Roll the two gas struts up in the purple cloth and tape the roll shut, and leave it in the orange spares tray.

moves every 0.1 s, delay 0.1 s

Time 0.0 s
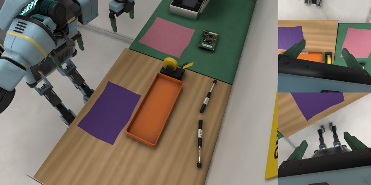C558 R426657389500600501436501423110e392621323 L478661445500600500563500578109e476610522

hold
Re504506500
Re509514500
Re514521502
R500500500e515523503
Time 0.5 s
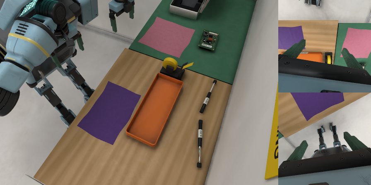C558 R426657389500600501436501423110e394624323 L478661445500600500563500578109e476609522

Re510516502
hold
hold
hold
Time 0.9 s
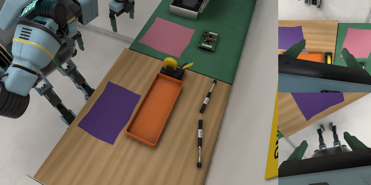C558 R426657389500600501436501423110e398631324 L478661445500600500563500578109e476610522

B506503503
B516509510
B528516518
B538523524
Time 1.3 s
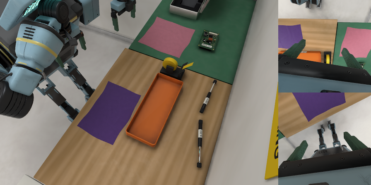C558 R431657389501600501438501422110e402631323 L482660447501600500561500579109e478610523

B546528529
B550531532
B551531533
B550530532
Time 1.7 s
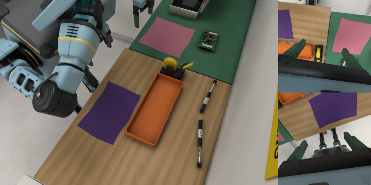C558 R460657392500600501445501416110e434631324 L506661454500600500554500584109e493610529

B546528529
B538523524
B529517519
B518510512
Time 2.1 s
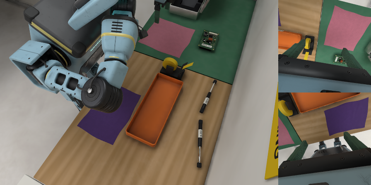C558 R487658397500600501452500412110e468631327 L527661463500600500547500588109e508610537

hold
hold
hold
hold
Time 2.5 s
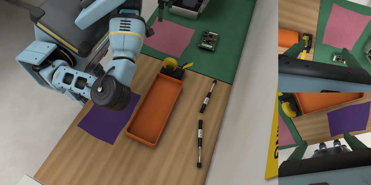C558 R489657398500600501454501411110e475631328 L529661464500600500545500589109e511610539

hold
hold
hold
hold
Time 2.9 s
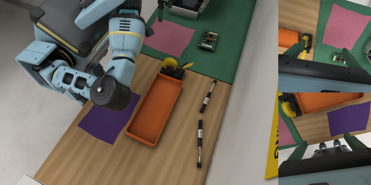C558 R490657398500600501454501411110e475631328 L529661464500600500545500589109e511610539

hold
hold
R502501498500501500460e497497497 L500507502497498501460
R503503496500502500460e495496495 L500514505493495503460
R505504494500503500460e493495493 L501522509488493504460
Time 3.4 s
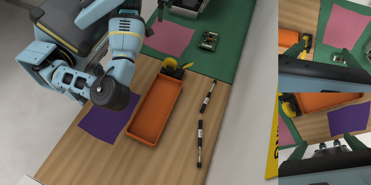C558 R490657397500600501453501412109e475630328 L529662464500600498544502590105e511611540

R507506493500504499460e491493491 L501528512485491505460e498560533
R508505492500504499460e490492491 L500529512485490506463
R508506491500504499500e490493491 L500526509487491505500
R509506490501504499500e491494493 L501523507488493504500
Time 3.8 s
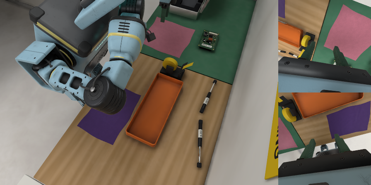C558 R493660394501600501449501414051e471627324 L529673469494597477532523592048e511636553

R508506490501504500500e491494492 L501521507489494504500e500591499
R508506490500505500500e491494493 L502521507489493504500e494589491
R512509486500507499500e492500491 L505527504486488506500e482584485
R517512481501509498500e493507488 L511532500484482510500e471575485
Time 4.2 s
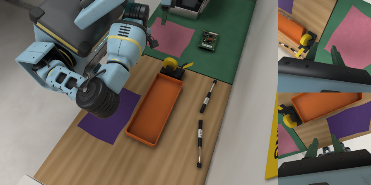C558 R496662390502600501443502418040e467625321 L530683472491591459520542589040e510675554

R520515477501511498500 L521525485488478512500e486537489
R521516476500511498500 L529512468494477514500
R519514479500510498500 L528497465498481511500
R516512482501508499500 L521486473500487507500
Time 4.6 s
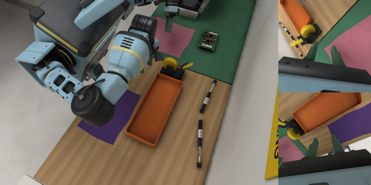C558 R504668381505600502431504428040e464629316 L538693465491580441485557580040e505692549

R513510485501507499500 L516481479501490505500e527465496
R511509487500507499500 L514487479503491504500e527482487
R510507489500506499500 L513495477504492502500e527498479
R510507489500505499500 L513500476504493501500
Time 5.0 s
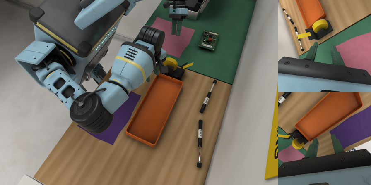C558 R510673374506600502423506436040e462632313 L546687454494581442466553578040e518679547

R509507489500504499500 L513500477504494500500
R511508488501506499500 L515500471506492500500
R515511483501509499500 L520501459509489501500
R519515478501510498500 L525501448510486502500
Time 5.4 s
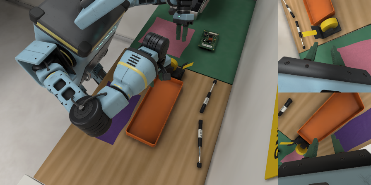C558 R515676369507600502418507443040e462635311 L552687443499585448457547577040e530683532

R521516476501510498500 L527501445511485502500e534487435
R520515476500511498500 L527501446511485502500e528475441
R520514477500511498500 L527500448511485502500e523469442
R520515478501511498500 L526502447510485502500e517467441
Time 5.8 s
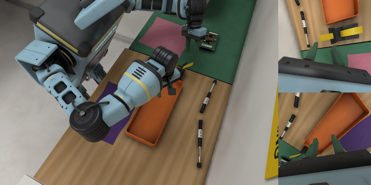C558 R523683358510599502410510457040e460639309 L563688419505593463439532573040e545678504

R520515477501511498500 L527501447510486501500e510468438
R519514478500510498500 L526501450510486501500e502473435
R517513481500509498500 L522501455509487501500
R516511483500509498500 L519502460507489501500
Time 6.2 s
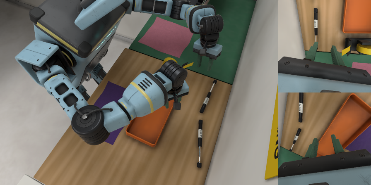C558 R532690348512599501405512472040e461643308 L574688397509598481424519562040e549664476

R516513482501509499500 L517509466506491501500
R518513479501510498500 L514518472505492501500
R520515477501511498500 L510522481503495501500
R521515477500511498500 L505522491501498501500
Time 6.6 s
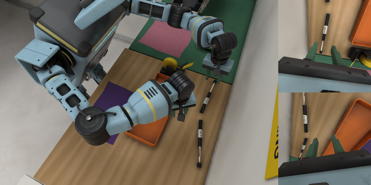C558 R539695340514599500402514486040e462647309 L581691381510599494415511551040e544657452

R520515477500511498500 L502521498
R520515478501510498500 L501519500
R519514478500510498500 L500516500
R518513479500510498500 L500516499
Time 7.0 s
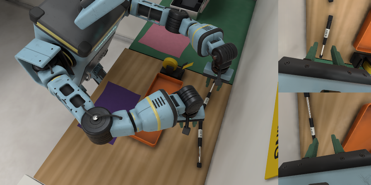C558 R548702330517599499401517503040e465651311 L583700379509599495414510550040e542660448

R516511482500509499500 L500516500
R513509485500507499500 L500515501
R509507491500505499500 L500511501
R505504494500503499500 L500507500
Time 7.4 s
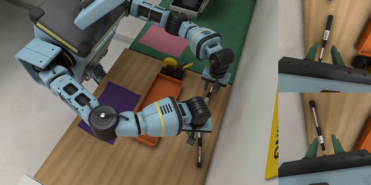C558 R555707321518598497403518516040e469654315 L583707379509599495414510550040e542664449

R503501497 L500504500
hold
L500500500
R500500500
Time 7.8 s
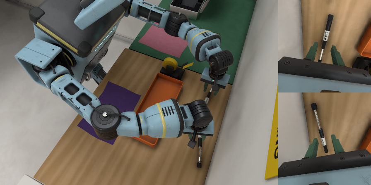C558 R556708320518598496404519519040e470654316 L583709379509599495414510550040e542665449

hold
L499506499
L499516498
L499527497
L500534497
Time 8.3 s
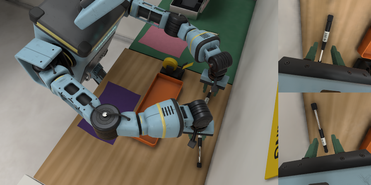C558 R556708320518598496404519519040e470654316 L582712378509599495414510550040e542667449

L501533498
L502525499
L502515499
L501508499
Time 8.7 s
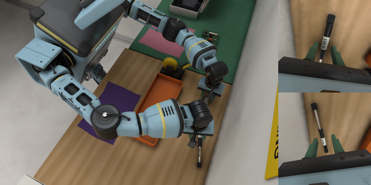C558 R556708320518598496404519519040e470654316 L583725377509599495414510550040e540672447

L500504500
hold
hold
L500503500500500500460
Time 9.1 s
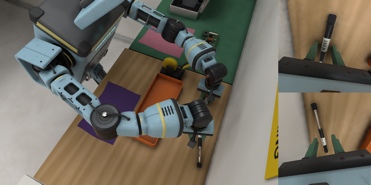C558 R556708320518598496404519519040e470654316 L583727377509599495414510550039e539673447

hold
hold
hold
hold
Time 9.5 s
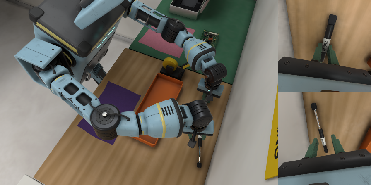C558 R556708320518598496404519519040e470654316 L583727377509599495414510550017e539673447

hold
L501500500
R501500501 L501494500
R502500502 L501484500
R501500503 L500469500
R501500504 L500458500
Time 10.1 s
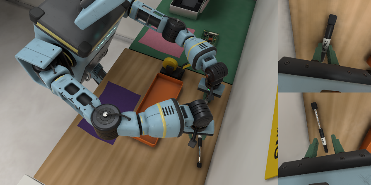C558 R557708320518598496404519519040e470654316 L583724377509599495414510550016e540672447

R502500505 L500453500
R503500506 L499452500
R504500508 L498451503
R505500510 L495454510
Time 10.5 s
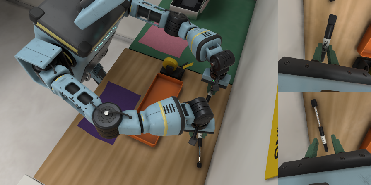C558 R558708322518598496404519519040e471654317 L583705377509599495414510550016e541662447

R505500511 L489465527501499501500e512496528
R506500512 L483477542501499502500e517503547
R507500513 L479489551501499502500e518495560
R507499514 L475497555501499503500e514485567
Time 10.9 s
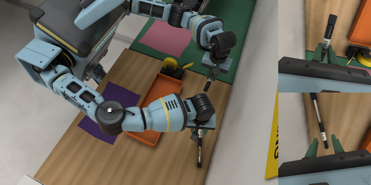C558 R560709327518598496404519519040e474654320 L578689388508600495414510549016e546658459

R506500513 L473502557502499504500e508485565
R506500512 L473501558502499504500e502493561
R505500511 L474501558502499503500e497495559
R505500509 L474500557501499503500e492492559
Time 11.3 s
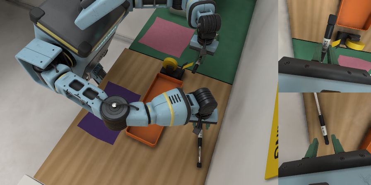C558 R563708332518598496404519519040e477654324 L568688412505600497413506548016e550653487

R504500508 L474501557501499504500e488496557
R503499507 L475502555502499503500
R502500505 L478508549502499503500
R502500503 L482512538
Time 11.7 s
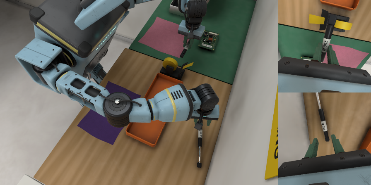C558 R565708336518598496404519519040e479654327 L557689437502600499412502547016e546652512

R502501502 L490515521
R501501502 L497514506
hold
R500500500 L500502499
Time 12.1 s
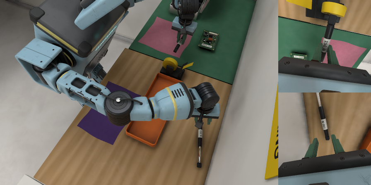C558 R566708337518598496404519519040e480654328 L552694448500600500412500547016e541654523

hold
L500500500
R500501500
R500506498
R499514497
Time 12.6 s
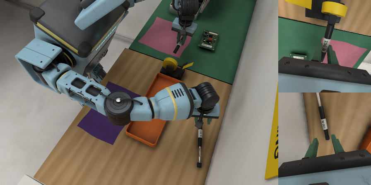C558 R566708337518598496404519519040e480654328 L552695448500600500412500547016e541655523

R500523495
R501530495
R502530496
R503525498
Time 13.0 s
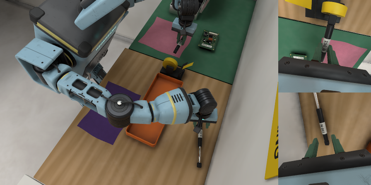C558 R566718336518598496404519519040e480659328 L552695447500600500412500547016e541655523

R504517499
R502512500
R501507500
R501504500
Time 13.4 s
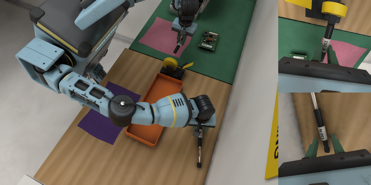C558 R567726335518598496404519519040e481664331 L552695448500600500412500547016e541655523

hold
hold
R500502500500500499460
hold
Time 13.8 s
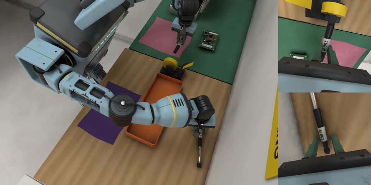C558 R567727335518598496404519519040e481664331 L552695448500600500412500547016e541655523

R500502500500500500500
hold
R501500500
R501496500
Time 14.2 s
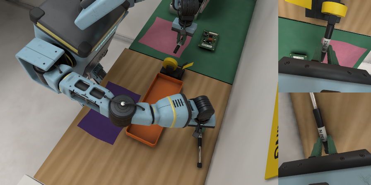C558 R567727335518598496404519518017e481664331 L552695448500600500412500547016e541655523

R500490500
R499479501
R498467502
R492465513501502501500
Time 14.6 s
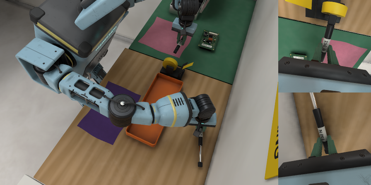C558 R567723335519598496404519519017e481662330 L552695447500600500412500547016e541655523

R482475531501505503500
R474487543501506505500
R470493549501507505500
R469498551502507505500
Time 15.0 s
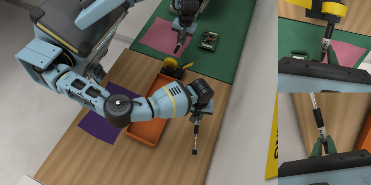C558 R560712347515599497404515524017e479656327 L552695447500600500412500547016e541655523

R469499551502507505500
R469499552502508505500
R469499552502508505500
R469499550502507505500
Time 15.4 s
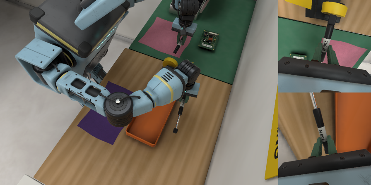C558 R547711369508600498407508536017e480655328 L552695447500600500412500547016e541655523

R471498547501506505500
R477499538501505504500
R486499525501504502500
R492500513501502502500
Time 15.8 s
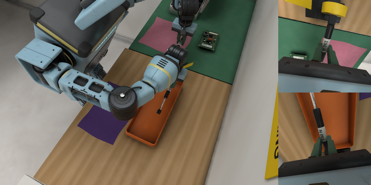C558 R535710390501600499410502545017e483655334 L552695448500600500412500547016e541655523

hold
hold
hold
hold
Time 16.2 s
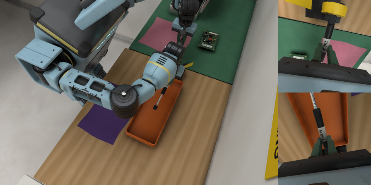C558 R533710393500600500411500546017e484655335 L552695447500600500412500547016e541655523

hold
B496496500
B491491500
B485485500
B479479499
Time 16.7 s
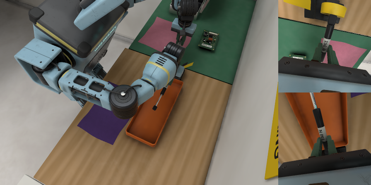C558 R532710392499600500411499546017e481655334 L550695447500600500412500547016e539655522

B473474499
B470471499
B467468499
B465466499
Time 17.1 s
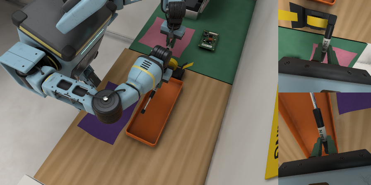C558 R516710387500600500411499546017e467655330 L535695442500600500412500547016e524655517

B465465499
B465466499
B466467500
B468469500
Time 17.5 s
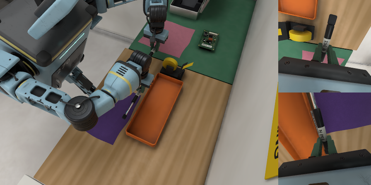C558 R495710380500600500412500547017e445655323 L514695435500600500412500547016e504655511

B472473499
B476477499
B481481500
B487487500
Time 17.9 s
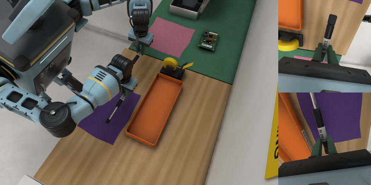C558 R478710375500600500412500547017e428655318 L497695430500600500412500547016e487655505

B493493500
hold
hold
hold
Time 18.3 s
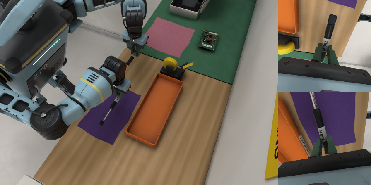C558 R473710374500600500412500547017e423655316 L492695428500600500412500547016e482655504

hold
R499499500
hold
hold
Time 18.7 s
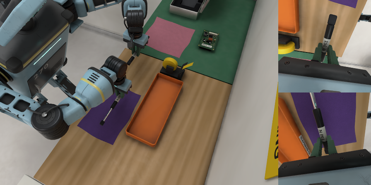C558 R473710374500600500412500547017e423655317 L492695428500600500412500547016e482655504

R499507501 L499505500
R498516502 L498512499
R497528503 L497524499
R498534502 L496533499
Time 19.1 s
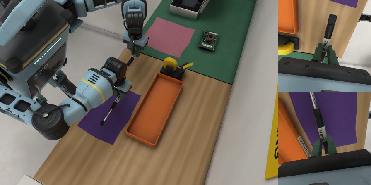C558 R473714374500600500412500547017e423657317 L492697428500600500412500547016e482656504

R499529501500499500500 L496537498500499500500
R500518501 L496535498
R500509500 L496526499
R500504500 L497516500
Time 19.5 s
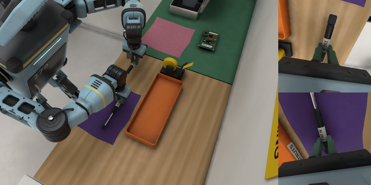C558 R472726375499600500411499546017e423663317 L490713427500600500411500546016e482662504

R500502500 L499507499
L500502500
hold
hold
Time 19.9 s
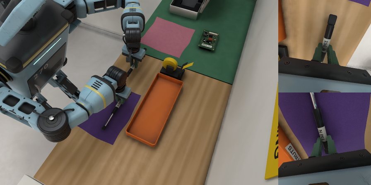C558 R472727375500600500411500546017e423664318 L490717427500600500411500546016e481664504

R500500500500500499511
hold
hold
hold
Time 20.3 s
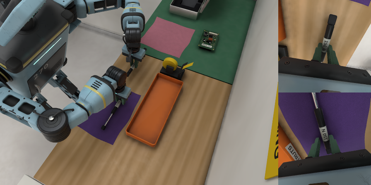C558 R472727375500600500411500546028e423664317 L490717427500600500411500547016e481664504

R500499500
R499494500
R499487499
R498476498
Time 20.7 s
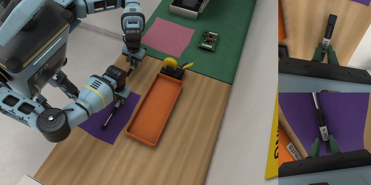C558 R472725375500600500411500546028e423664317 L490717427500600500411500546016e481664504

R493468494 L499500498
R478476481500500501500 L496500492
R464489468 L492500484
R456497461 L484500469e513500471
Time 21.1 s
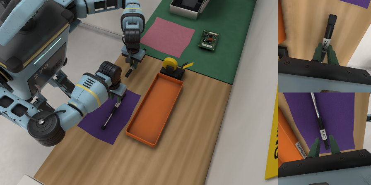C558 R466715369500600500411500546028e420658311 L489717425500600500411500546016e482664503

R454500460 L478500456
R454501460 L474500449
R454501460e454497460 L473500447
R454501460 L472501446
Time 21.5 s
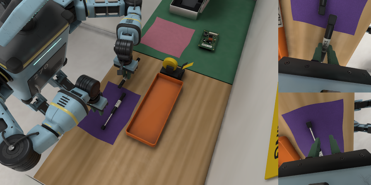C558 R446714352500600500411500546028e404658292 L479717406500600500411500547016e488665486

R455501461 L472501446
R456502463 L472501446
R460501465 L472500446
R470501474 L472501446e490499441
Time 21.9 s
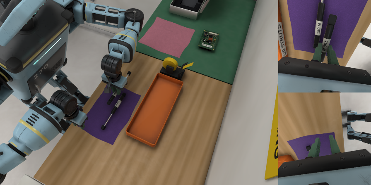C558 R426715336500600500411500546028e381657277 L466718382500600500411500546016e490668459

R481501484 L473502448
R492501493 L478509457
L485516469
L493518485
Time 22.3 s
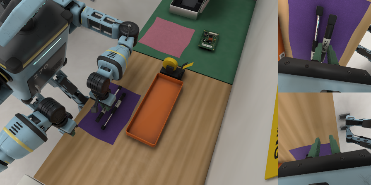C558 R419715330500600500411500546028e367658273 L455721361500600501411500546016e484668435

L498515496
L500511500
L500506501
L500502500
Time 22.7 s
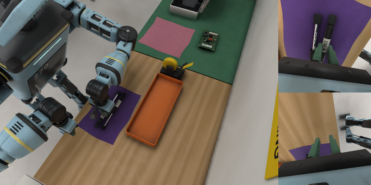C558 R419715330500600500411500546028e368658273 L454727359500600500411500546016e482672431

hold
hold
hold
L500500500500500500510
L500500500500500500506
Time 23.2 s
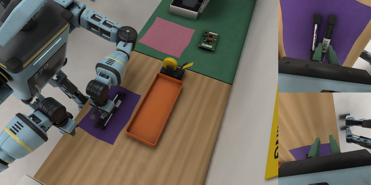C558 R419715330500600500411500546028e368658273 L454727359500600500411500546019e482672431

hold
hold
L500496500
L500490500
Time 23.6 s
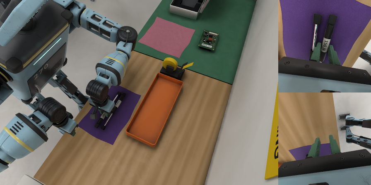C558 R419715330500600500411500546028e368658273 L454727359500600500411500546022e482672431

L500483505
L500476514
R500500502 L500479526
R502501506 L499490539
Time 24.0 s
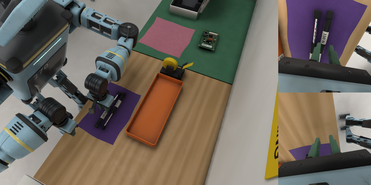C558 R419715330500600500411500546028e368658273 L454718363500600500411501546022e483669433

R506502512e514498503 L499499548
R509503519e524499507 L500502550
R511504524e529501509 L500502549
R512505526 L499502547
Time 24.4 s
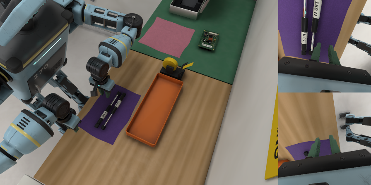C558 R422716336500600500411500546028e374658275 L454718383500600500411501547022e488668450

R512504526 L499501538
R511505525 L499501526
R509504520 L500501514
R507503514
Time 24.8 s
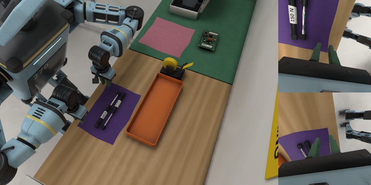C558 R427718347500600500411500546028e388659281 L454718398500600499411501546022e490669466

R504501508 L500500501
hold
hold
hold
R499503500500500500503 L500503500500500500507
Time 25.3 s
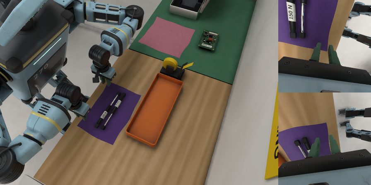C558 R428719350500600500411500546028e392660283 L454718399500600500411500546022e490669467

R499507500 L499507500
R499513500 L499513500
R499517500 L499517500
R499516501 L499516501
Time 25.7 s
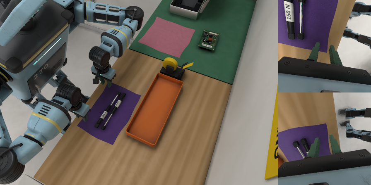C558 R428722350500600500411500546031e392662283 L453721399500600500411500546029e490671467

R500512501 L500512501
R500508500 L500508500
R500505500 L500505500
hold
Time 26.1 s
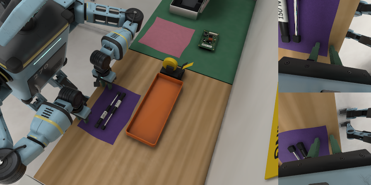C558 R428727350500600500411500546031e392665284 L453727399500600500411500546029e489674468

L500501500
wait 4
R500501500
L500501500
hold
L500501500
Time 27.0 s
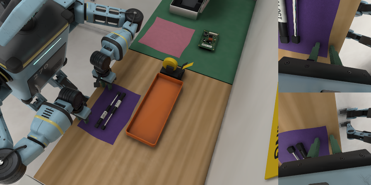C558 R428728350500600499411500546031e392666284 L453728399500600500411500546029e489674468

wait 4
R500501500501500500469 L500501500500500501470
hold
hold
hold
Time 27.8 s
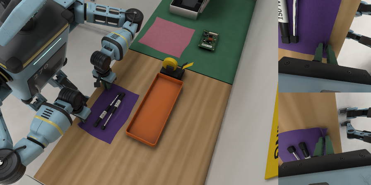C558 R428728350500600500411500546002e392666283 L453728399500600500411500546005e489674468

hold
hold
hold
hold
hold
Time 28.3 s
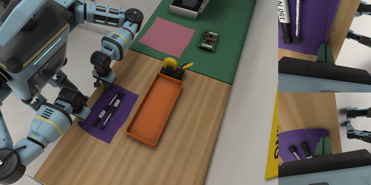C558 R428728350500600500411500546002e392666283 L453728399500600500411500546001e489674468

hold
R501497499500500501500 L501497500
R503492498 L504492499501500501500
R509486496501500502500 L509486496502500502500
R514482492502500503500 L514483493502500503500
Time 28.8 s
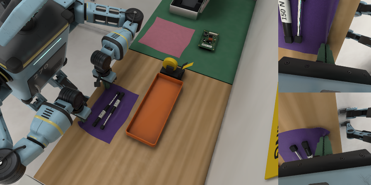C558 R429726350499600500411499546002e392665283 L454726399499600500411499546001e489674468

R519482489502500504500 L520482490502499504500
R523484488502500504500 L523484488502500504500
R525487488502500505500 L525487487502500505500
R525491487503500506500 L525491487503500506500
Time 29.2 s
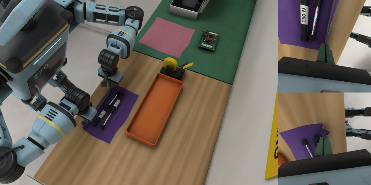C558 R436719346494600504411493546002e393661284 L462719395494600503412493546001e490669466

R524500488503500506500 L524500489503500506500
R521508489503500505500 L521508490503500505500
R515513492502500504500 L515513492502500504500
R509512495501500503500 L509513495502500503500
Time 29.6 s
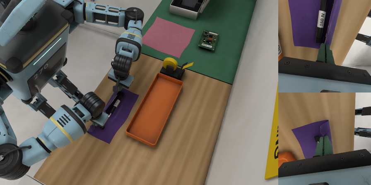C558 R447718340485599509412483545002e397662286 L472718389484598508413483545001e490669462

R505509498501500502500 L505510498
R503506499 L503505499501500501500
R501503499500500501500 L501502499
R500501500 L500501500
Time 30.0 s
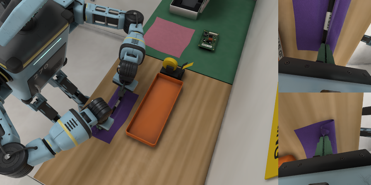C558 R450722339482598510413479545002e399664288 L475722388481598510413479545001e489671460

hold
hold
hold
R500500500500500500510 L500500500500500500510
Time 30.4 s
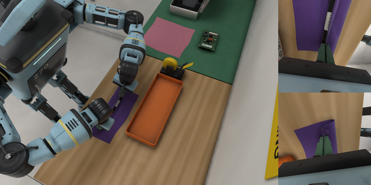C558 R450723339481598510413479545002e399664288 L475722388481598510413479545001e489671460

hold
hold
hold
R501500499 L501500499
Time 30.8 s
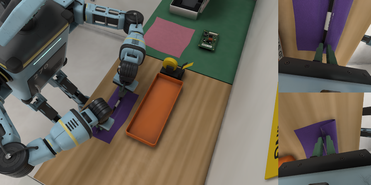C558 R450723339481598510413479545012e399664288 L475722388481598510413479545011e489671460

R503500498500500499500 L503501498499500499500
R507501497499500498500 L507501497
R511502494499500498500 L511502495499500498500
R514504493499500497500e504497503 L514504493499500497500
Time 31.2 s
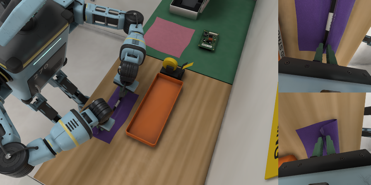C558 R451723338483598510413480545012e399664288 L476723387482598509413480545011e489671459

R515507492498500497500 L514507492498500497500
R513502493498500496500 L513502493498500496500
R508490496497500494500 L510490496497500494500
R500480500496500492500 L501480500496500493500
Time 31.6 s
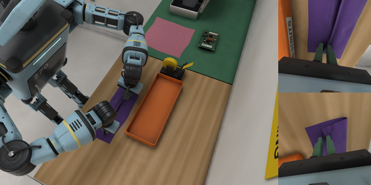C558 R457724335487599507412485545012e401664289 L482724384487599507412485546011e489671458

R486480508496500492500 L487480509496500492500
R480486513497500494500 L479486513497500493500
R483492511498500496500 L482491511498500496500
R490496507499500498500 L489496506499500498500
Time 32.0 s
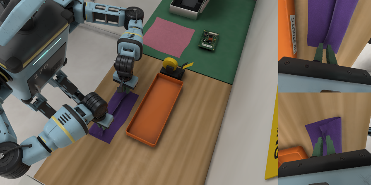C558 R453717338498600502411497546012e397659286 L479717387498600501411497546011e490667463

R496499503
hold
hold
hold
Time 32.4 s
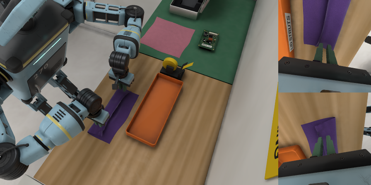C558 R450716339500600501411500546012e396659286 L476716388500600500411500546011e490667464

B504500500
B515499500
L501501500 B529498501
B536498501
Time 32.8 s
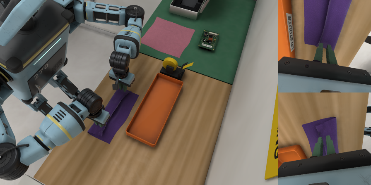C558 R452715339500600500411500546012e398659284 L477715387500600500411500546011e492667463

B532499501
B517499501
hold
hold
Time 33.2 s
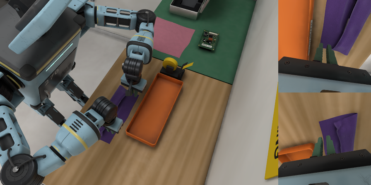C558 R465717331499600501411499546012e410659278 L490717380499600501411499546011e503667457

hold
hold
hold
hold
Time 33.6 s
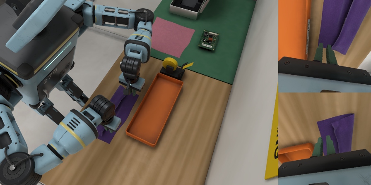C558 R463716332500600501411499546012e409659278 L488716381500600500411499546011e502667457

hold
R500504500500500500518 L501504499500500500518
R501509499 L502509498
R500516499 L502515497
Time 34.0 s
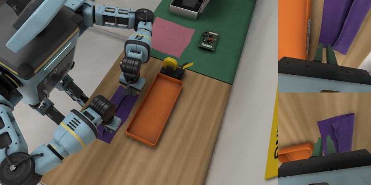C558 R463716332500600501411499546020e409659278 L489716381500600500411499546017e503667457

R500520499499501499500 L503519497
R500519499 L503519498
R500515500500500500500 L501516499499500499500
R500510500 L500510500
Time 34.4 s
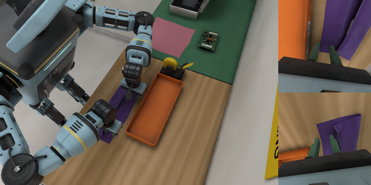C558 R463724332500600500411500546030e409663279 L490724380499600501411499546029e502671456

R500506500 L500506500500500500500
hold
L500501500
hold
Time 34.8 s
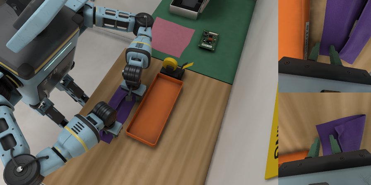C558 R463727332500600500411500546030e409665279 L490727380500600500411500546029e502672456

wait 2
R500501500
hold
L500501500
R500501500
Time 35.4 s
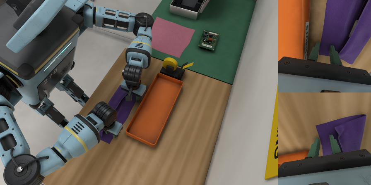C558 R463727332500600500411500546030e409665279 L490727380500600500411500546029e502672457

L500501500
R500501500 L500501500
R500501500 L500502500
hold
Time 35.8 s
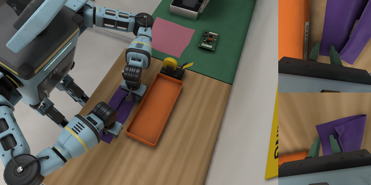C558 R463728332500600500411500546030e409665279 L490728380500600500411500546029e502673457

R500501500
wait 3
R500500500500500500490 L500501500500500500490
R500500500500500500490 L500501500500500500490
R500500500500500500490 L500501500500500500490
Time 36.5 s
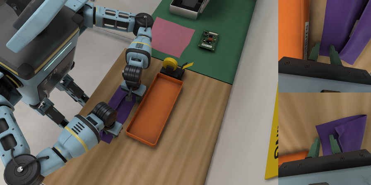C558 R463728332500600500411500546023e409665279 L490728380500600500411500546025e502673457

R500500500500500500490 L501501500500500500490
R500500500500500500494 L501501500500500500492
R500500500500500500495 L500501500500500500495
hold
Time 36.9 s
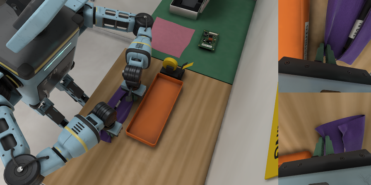C558 R463728332500600500411500546007e409665279 L490728380500600500411500546007e502673456

hold
hold
hold
L501501500500500500490
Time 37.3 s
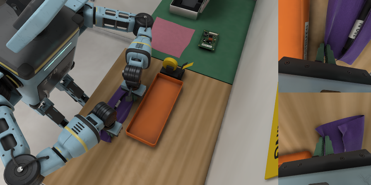C558 R463728332500600500411500546006e409665279 L490728380500600500411500546005e502673456

hold
L500501500
hold
hold
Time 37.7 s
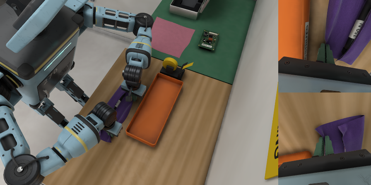C558 R463728332500600500411500546006e409665279 L490728380500600500411500546001e502673456

R499497500 L499497501500500499500
R497492502499500499500 L497492502
R493487504499500498500 L492487504499500498500
R487484506499500498500 L486484507499501498500
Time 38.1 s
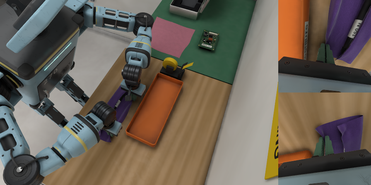C558 R463726332501600500411501546006e409664279 L489726380501600500411501546001e502672457

R482483509499500497500 L480483510499500498500
R479485511498500497500 L477485512498500497500
R477491512498500496500 L476492513498500496500
R477498511498500495500 L477498512498500495500
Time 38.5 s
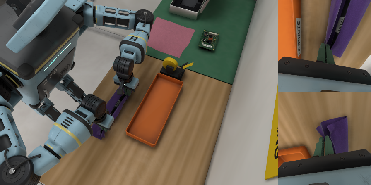C558 R455719336505600497411506546006e407661277 L481719384505600497411506546001e502669460

R482506508498500496500 L482505509498500496500
R488510506498500498500 L488509506498500497500
R494509504499500499500 L494509503499500498500
R498506502500500499500 L497506502
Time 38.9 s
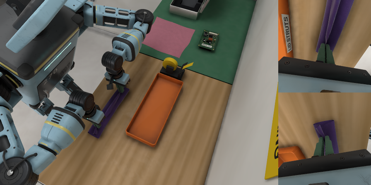C558 R448721340511599494412513546006e405662276 L473721389511599494412513546001e502671461

R499503500
L499501500
hold
hold
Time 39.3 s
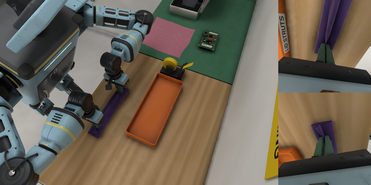C558 R447722340512599494412514546006e405663276 L472722389512599494412514546001e502672461

R500500500499500500510 L501500500500500499510
R500500500499500500506
R500500500500500500500 L500500500
hold
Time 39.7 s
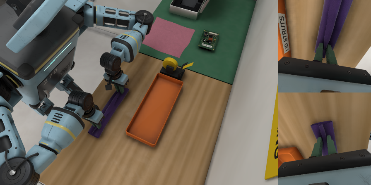C558 R447722340512599493412514546012e406663276 L472722389513599494412514546011e502672461

hold
R499501501501500501500 L498501501501500502500
R496502502501500502500 L496503502501500503500
R492503504502500504500 L491503504502500504500
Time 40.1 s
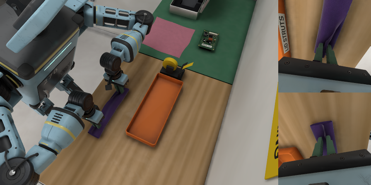C558 R447722340512599494412513546012e405664276 L472722389512599494412513546011e502672461

R488501506502500505500 L487500506502500505500
R487496506503500505500e500496500 L487493506503500506500
R488492504503500506500 L491485507504500507500
R491490491502500505500 L506473506
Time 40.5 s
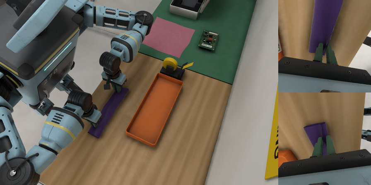C558 R442722343505600497411506546012e405664276 L467722391504600498411505546011e502673461

R493491478501500503500 L523467507501500502500
R494493471501500501500 L539472510e501478525
R494495469 L552480514500499500500
R494495469 L558483515
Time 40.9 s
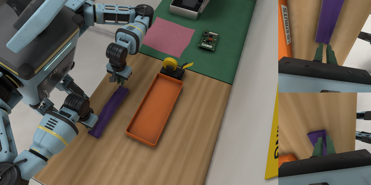C558 R439719335500600500411500546012e397661271 L476710395500600500411500546011e502665467

R494495470 L559484516500499500500
R495496471 L559484515
R495496473 L559484515
R496497480 L558484515501499499500
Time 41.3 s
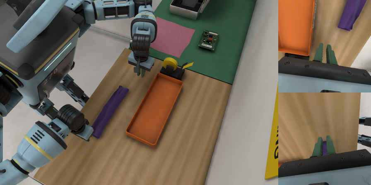C558 R436717322500600500411500546012e383660266 L502702402499600500411500545011e501661478

R498498488 L558485516
R499499495 L559485516
R500500499 L559484515500499499500
L559484514
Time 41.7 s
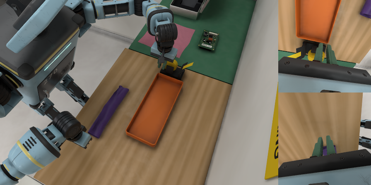C558 R434715316500600500411500546012e377659265 L528695408499600500410499544011e501657479

L558484514
L553486513
L548487512500499499500
L539490509
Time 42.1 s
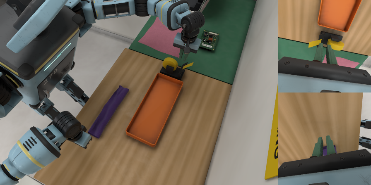C558 R435716316500600500411500546012e378659265 L552688415499600500410499543011e502652471

L527493506
L515496503
L506499500
hold
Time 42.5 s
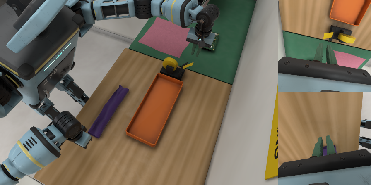C558 R435716316500600500411500546012e378659265 L565685418499600499409500542011e503648461

hold
L498504498501500500528
L496509496
L494516493500501500500
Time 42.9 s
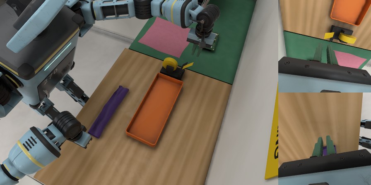C558 R435716316500600500411500546012e378659265 L565685418500600500409500542021e503648460

L494520492
L495521494
L497518496
L499515498
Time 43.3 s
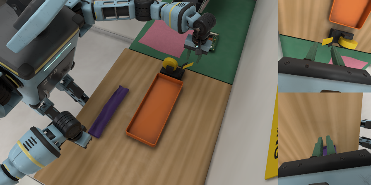C558 R435716316500600500411500546012e378659265 L562693415500600500410500543039e503653462

L500512500
L500509501
L500506500
L500503500
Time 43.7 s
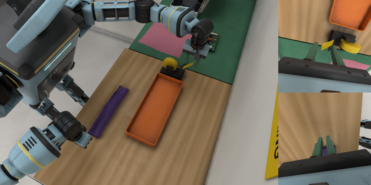C558 R435716316500600500411500546012e378659265 L562699414500600500410500543039e503656463

hold
hold
L500500500500500500460
hold
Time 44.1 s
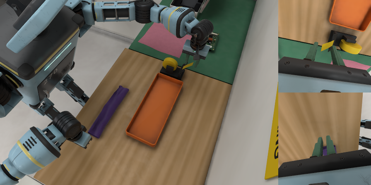C558 R435716316500600500411500546012e378659265 L562699414500600500410500543039e503656463

hold
hold
hold
hold
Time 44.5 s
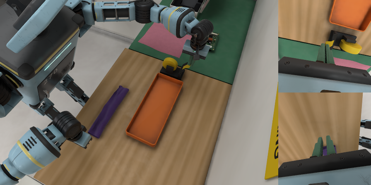C558 R435716316500600500411500546012e378659265 L562699414500600500410500543001e503656463

hold
L499497500
L498494501
L497488502
L496484502
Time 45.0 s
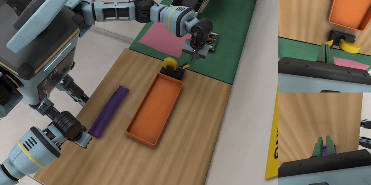C558 R435716316500600500411500546012e378659265 L561698415500600500410500543001e503655464

L496476501
L494471500
L488469497
L480472493500500499500e497486511
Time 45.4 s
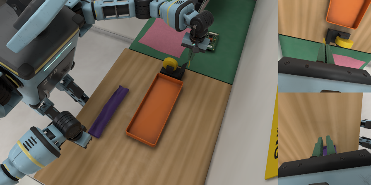C558 R435716316500600500411500546012e378659265 L559688415500600500410500543001e503652465

Re500496500 L467486486499501498500e498495517
L454502480499501498500
R499500498 L448511476499500498500
R498500495 L445513474498500497500
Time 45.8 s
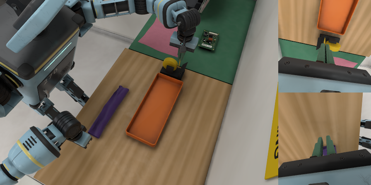C558 R434716316500600500411500546012e378658265 L543684409503600499410504544001e502650472

R495500491 L444512474498500497500
R493500487 L444512474498500498500
R492500485 L444512473498501498500
R493500486 L444512473499501498500
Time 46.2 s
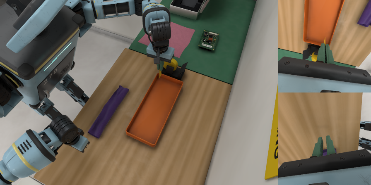C558 R432716311500600500411500546012e373658264 L518689397509600496411509544001e502654474

R494500489 L444512473499500498500
R496500492 L444512473498500498500
L444512474498501498500e502502470
L445511475498501498500
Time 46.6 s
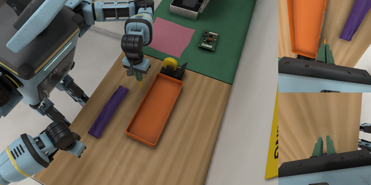C558 R430716307500600500411500546012e367658264 L494694386513599494411514544001e503657465

R500500500 L445511474498500497500
L444512474499500498500e496492453
L444511474499501498500e492486449
L446510474498501497500
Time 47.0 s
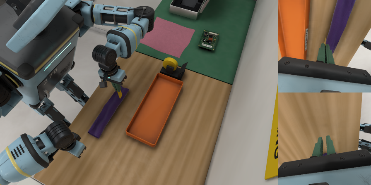C558 R430716307500600500411500546012e367658264 L469699375517598492412518545001e502655446

L447511475498500497500
L449510477498500498500
L461508482
L475505488499500499500
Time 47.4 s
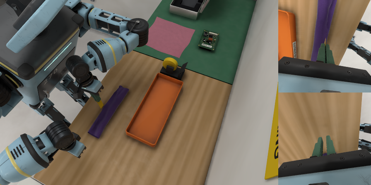C558 R430716307500600500411500546012e367658264 L446704364520597489414523545001e495654423

L488503494
hold
L500500500
hold
hold
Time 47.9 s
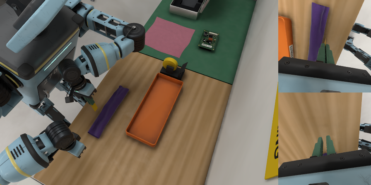C558 R430716307500600500411500546012e367658264 L442705362521597489414524544001e491655415

L500503500
L501508500
L502515499
L503518499
L506514497
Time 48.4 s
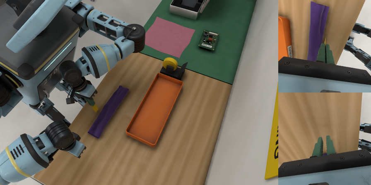C558 R430716307500600500411500546012e367658264 L442709362521597489414524544001e491657416

L509508495
L510503495502500503500
L510500495504501507500
L510499495505500511500
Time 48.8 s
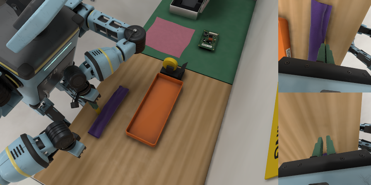C558 R430716307500600500411500546012e367658264 L445713360520598490413522545001e492660417

L510500495506500513500
L511502494505500510500
L513505493503500506500
L513507493502500503500
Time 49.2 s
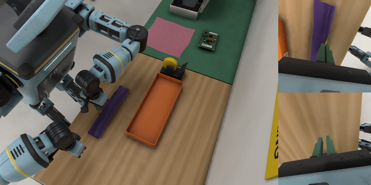C558 R430716307500600500411500546012e367658264 L450713358503600498411504546001e494663421

L513508493
L513510493
L512512494
L509513496
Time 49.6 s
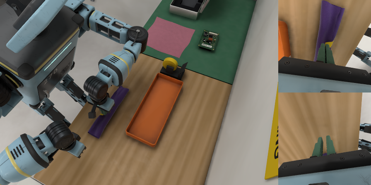C558 R430716307500600500411500546012e367658264 L456717355500600500411500546001e494665422

L507513497
L504511498
L502508499
L500506499
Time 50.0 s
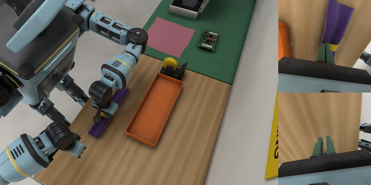C558 R430716307500600500411500546012e367658264 L459722353500600500411500546001e494667422

L500504500
hold
hold
hold
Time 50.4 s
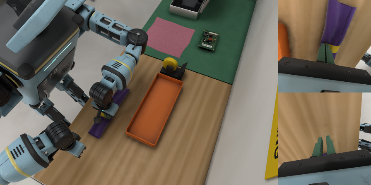C558 R430716307500600500411500546012e367658264 L459724353501600500411500546001e494668422

L505501497500500501531
L509502495
L507501497
L503499499
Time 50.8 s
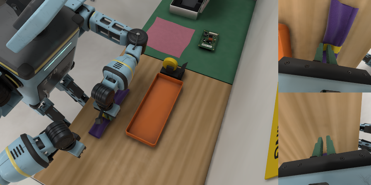C558 R430716307500600500411500546012e367658264 L461724352500600500411500546018e494669422

L502495499
L502492499
L506493497
L510498494
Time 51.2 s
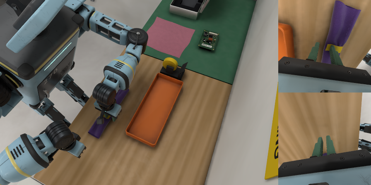C558 R430716307500600500411500546012e367658264 L462722352500600500411500546032e494668422

L508505495
L504511498
L501508500
L501502500
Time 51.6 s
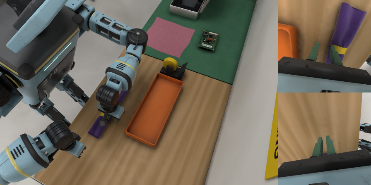C558 R430716307500600500411500546012e367658264 L465724350500600500411500546032e494668422

L501496500
L501491501
R502500503 L502485507
R504500508 L504482517
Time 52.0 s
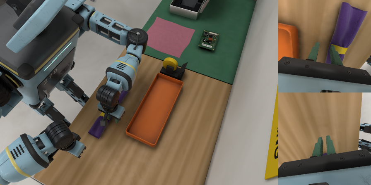C558 R430716307500600500411500546012e367658264 L466723350500600500411500546032e494667422

R508501516 L506487531
R511501523 L507495544
R513501527 L507499549
R514501529e534500507 L507500549e511497546
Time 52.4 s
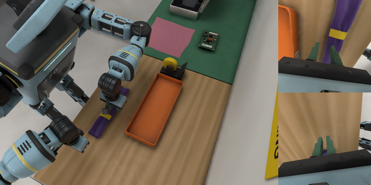C558 R433716313500600500411500546012e375659264 L468717363500600500411500546032e499665434

R514502529e535499509 L507500547e508496546
R514501528 L506500544
R514501528 L504500533
R513502528 L503500521
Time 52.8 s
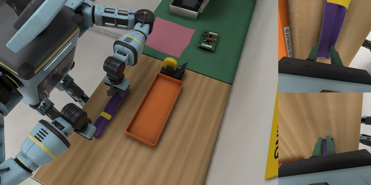C558 R439716326500600500411500546012e390659268 L471717383500600500411500546032e503664454

R513502526 L502500509
R512501524
R509501518
R505501511
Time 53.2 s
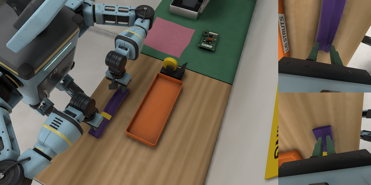C558 R445717337500600500411500546012e403660274 L472717389500600500411500546032e503664460

R502500505 L499500500
hold
hold
hold
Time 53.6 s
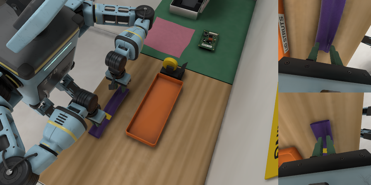C558 R447717341500600500411500546012e406661276 L472717389500600500411500546032e503664460

R500500500500500500540 L500500500500500500540
R500500500500500500540 L500500500500500500540
R500500500500500500540 L500500500500500500538
R500500500500500500540
R500500500500500500527
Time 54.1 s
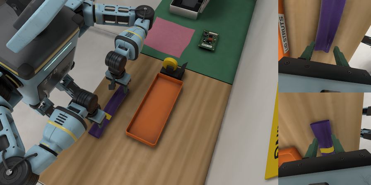C558 R447717341500600500411500546048e406661276 L472717389500600500411500546063e503664460

hold
hold
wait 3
R501502500 L500502500
R501504499 L501504500
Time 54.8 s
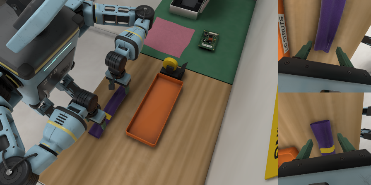C558 R447717341500600500411500546075e406661276 L472717389500600500411500546072e503664460

R501509499 L501509500
R501513500 L500514500
R501516500e501505501 L500516500
R500518500 L500516499
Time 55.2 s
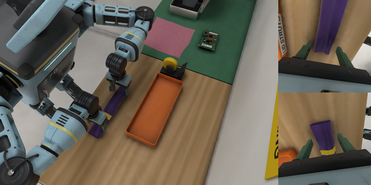C558 R447721340500600500411500546075e406663276 L472721389500600500411500546072e503666460

R500515500 L500515500
R500510500 L500511500
R500505500 L500505500
L500502500
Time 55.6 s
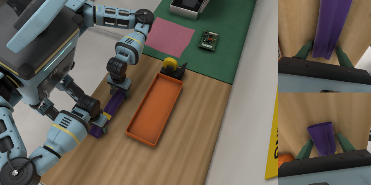C558 R447727340500600500411500546075e406665277 L472727389500600500411500546072e502670460

hold
hold
hold
R500500500500500500460 L500500500500500500460
R500500500500500500460 L500500500500500500460
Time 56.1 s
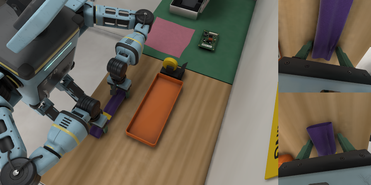C558 R447728340500600500411500546075e406666277 L472728389500600500411500546072e502670460

R500500500500500500460 L500500500500500500460
R500500500500500500460 L500500500500500500490
R500500500500500500490 L500500500500500500490
R500500500500500500490 L500499500500500500490
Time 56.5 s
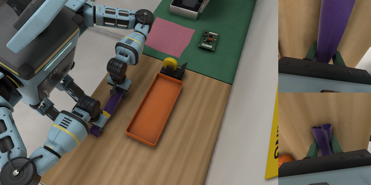C558 R447728340500600500411500546033e406666277 L472728389500600500411500546041e502670460

R500500500500500500490 L500499500500500500490
R500500500500500500490 L500500500500500500490
R500500500500499500490 L500500500500500500490
R500500500500499500490 L500500500500500500490
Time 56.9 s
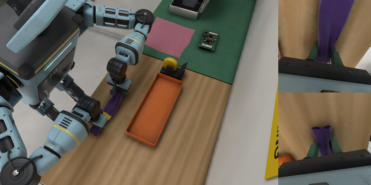C558 R447728340500600500411500546034e406666277 L472728389500600500411500546033e502670460

R500500500500500500490 L500500500500500500490
R500500500500500500490 L500500500500500500490
R500498500 L500497500
R500493500 L500493500
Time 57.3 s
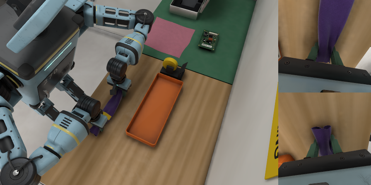C558 R447728340500600500411500546034e406666277 L472728389500600500411500546033e502670460

R500485500 L500485500
R500476500 L500476500
R505471500 L505471500e502481501
R513470501 L514470500
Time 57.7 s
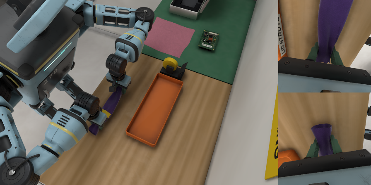C558 R447720340500600500411500546034e406663276 L472720389500600500411500546033e503667460

R526478501 L526478501
R539490502500499500500 L538490501500499500500
R546497502 L546498501
R548499502 L548500501
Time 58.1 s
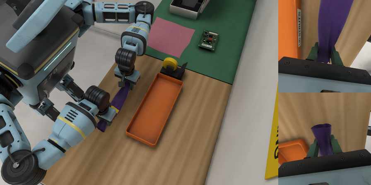C558 R461712341499600500411499546034e412658280 L485712389500600500411500545033e503661464

R548500502499499499500 L547500501
R548500503e524497524 L547500502
R548500503500499499500e524496526 L547500501
R548500502 L547500501
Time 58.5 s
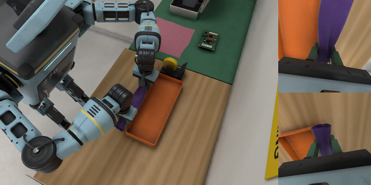C558 R481712341499600500411499546034e423658290 L506712390500600500411500545033e503661467

R547500502 L545499501
R545500502 L543499501500499499500
R536500502 L535500501e501495491
R525500502 L524500500
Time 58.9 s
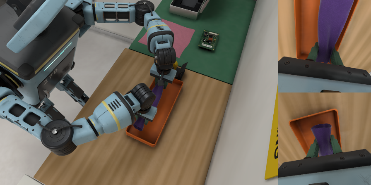C558 R501712341499600500411499545033e433657304 L526712390500600500411500545033e503660465

R514499501 L513499499
R506500501500498499500
hold
R500500501
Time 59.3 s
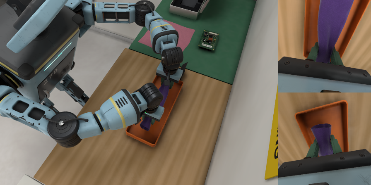C558 R506712341499600500411500545034e437657310 L531712390500600500411500545033e503659462

hold
R500501501 L499502500
R500505501 L499505500
R499511501 L499511499
R499517501 L499518499
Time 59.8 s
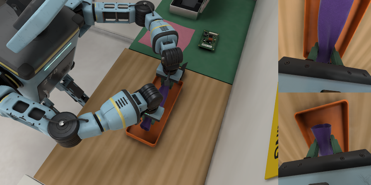C558 R506714341500600500411500545034e437657310 L531714390500600500411500545033e503660463

R500521501 L499521499
R500523502 L499522500
R500519502 L499519500
R500514501 L499514499
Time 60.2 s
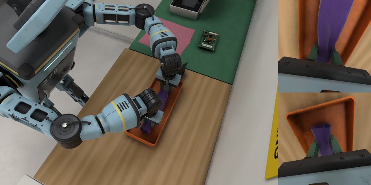C558 R506723341499600500411499545034e437662311 L531723391500600500411500545033e503664462

R500508501 L499508499
R500506501 L499505499
hold
L499501499
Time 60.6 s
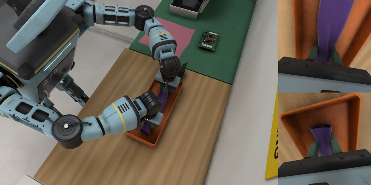C558 R506726341499600500411500545034e437664311 L531726391500600500411500545033e503666462

hold
hold
R500501501500500499519 L499500499500500500518
hold
hold
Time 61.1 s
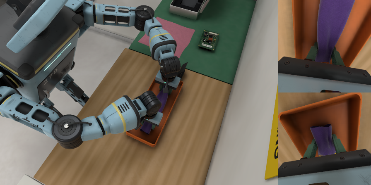C558 R506727342500600500411500545052e437664311 L531727390500600500411500545044e503666462

hold
R500499500 L500499500
R500495500 L500495500
R500490500 L500490500
R499481500 L500481500
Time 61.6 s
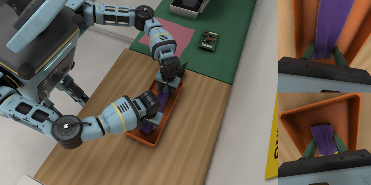C558 R506726342500600500410500545053e437664311 L531726390500600500411500545051e503666462

R499473500 L500472500
R499466500 L499465501
R497463502 L497462502
R490459505 L491460505
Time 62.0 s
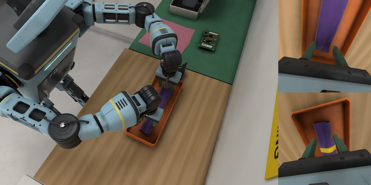C558 R506715342501600500410501545053e437658310 L530714390501600500411500545051e503661463

R483457508 L483457509
R475457512 L475457512
R470458515500500501500 L471457515e497479518
R470461515 L471460515500500501500e496480518
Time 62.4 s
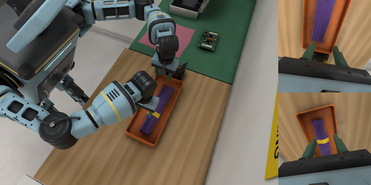C558 R499696345501600500410501544053e434649306 L523696394501600500410501545051e503653468

R473465514 L473464514e496483515
R480474510 L480475510e496484512
R488484506 L488485506e496483508
R495493503 L495493503
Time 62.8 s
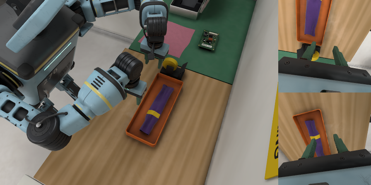C558 R488681351501600500410501544053e431641303 L512681400500600500411501545051e501645474

L498498501
L500501500
R500500500
hold
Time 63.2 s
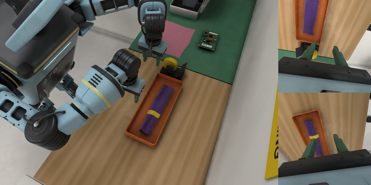C558 R486679352500600500410500545053e431640303 L511679401500600500410500545051e501642475

hold
hold
hold
hold
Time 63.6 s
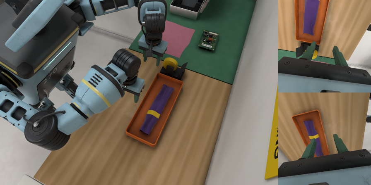C558 R486679352500600500410500544053e431640303 L511679401500600500410500545051e501642475

hold
hold
hold
hold
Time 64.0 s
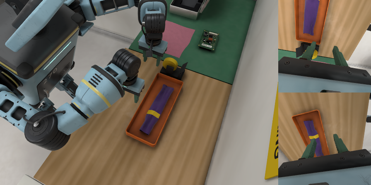C558 R486679352500600500410500544053e431640303 L511679401500600500410500545051e501642475

done
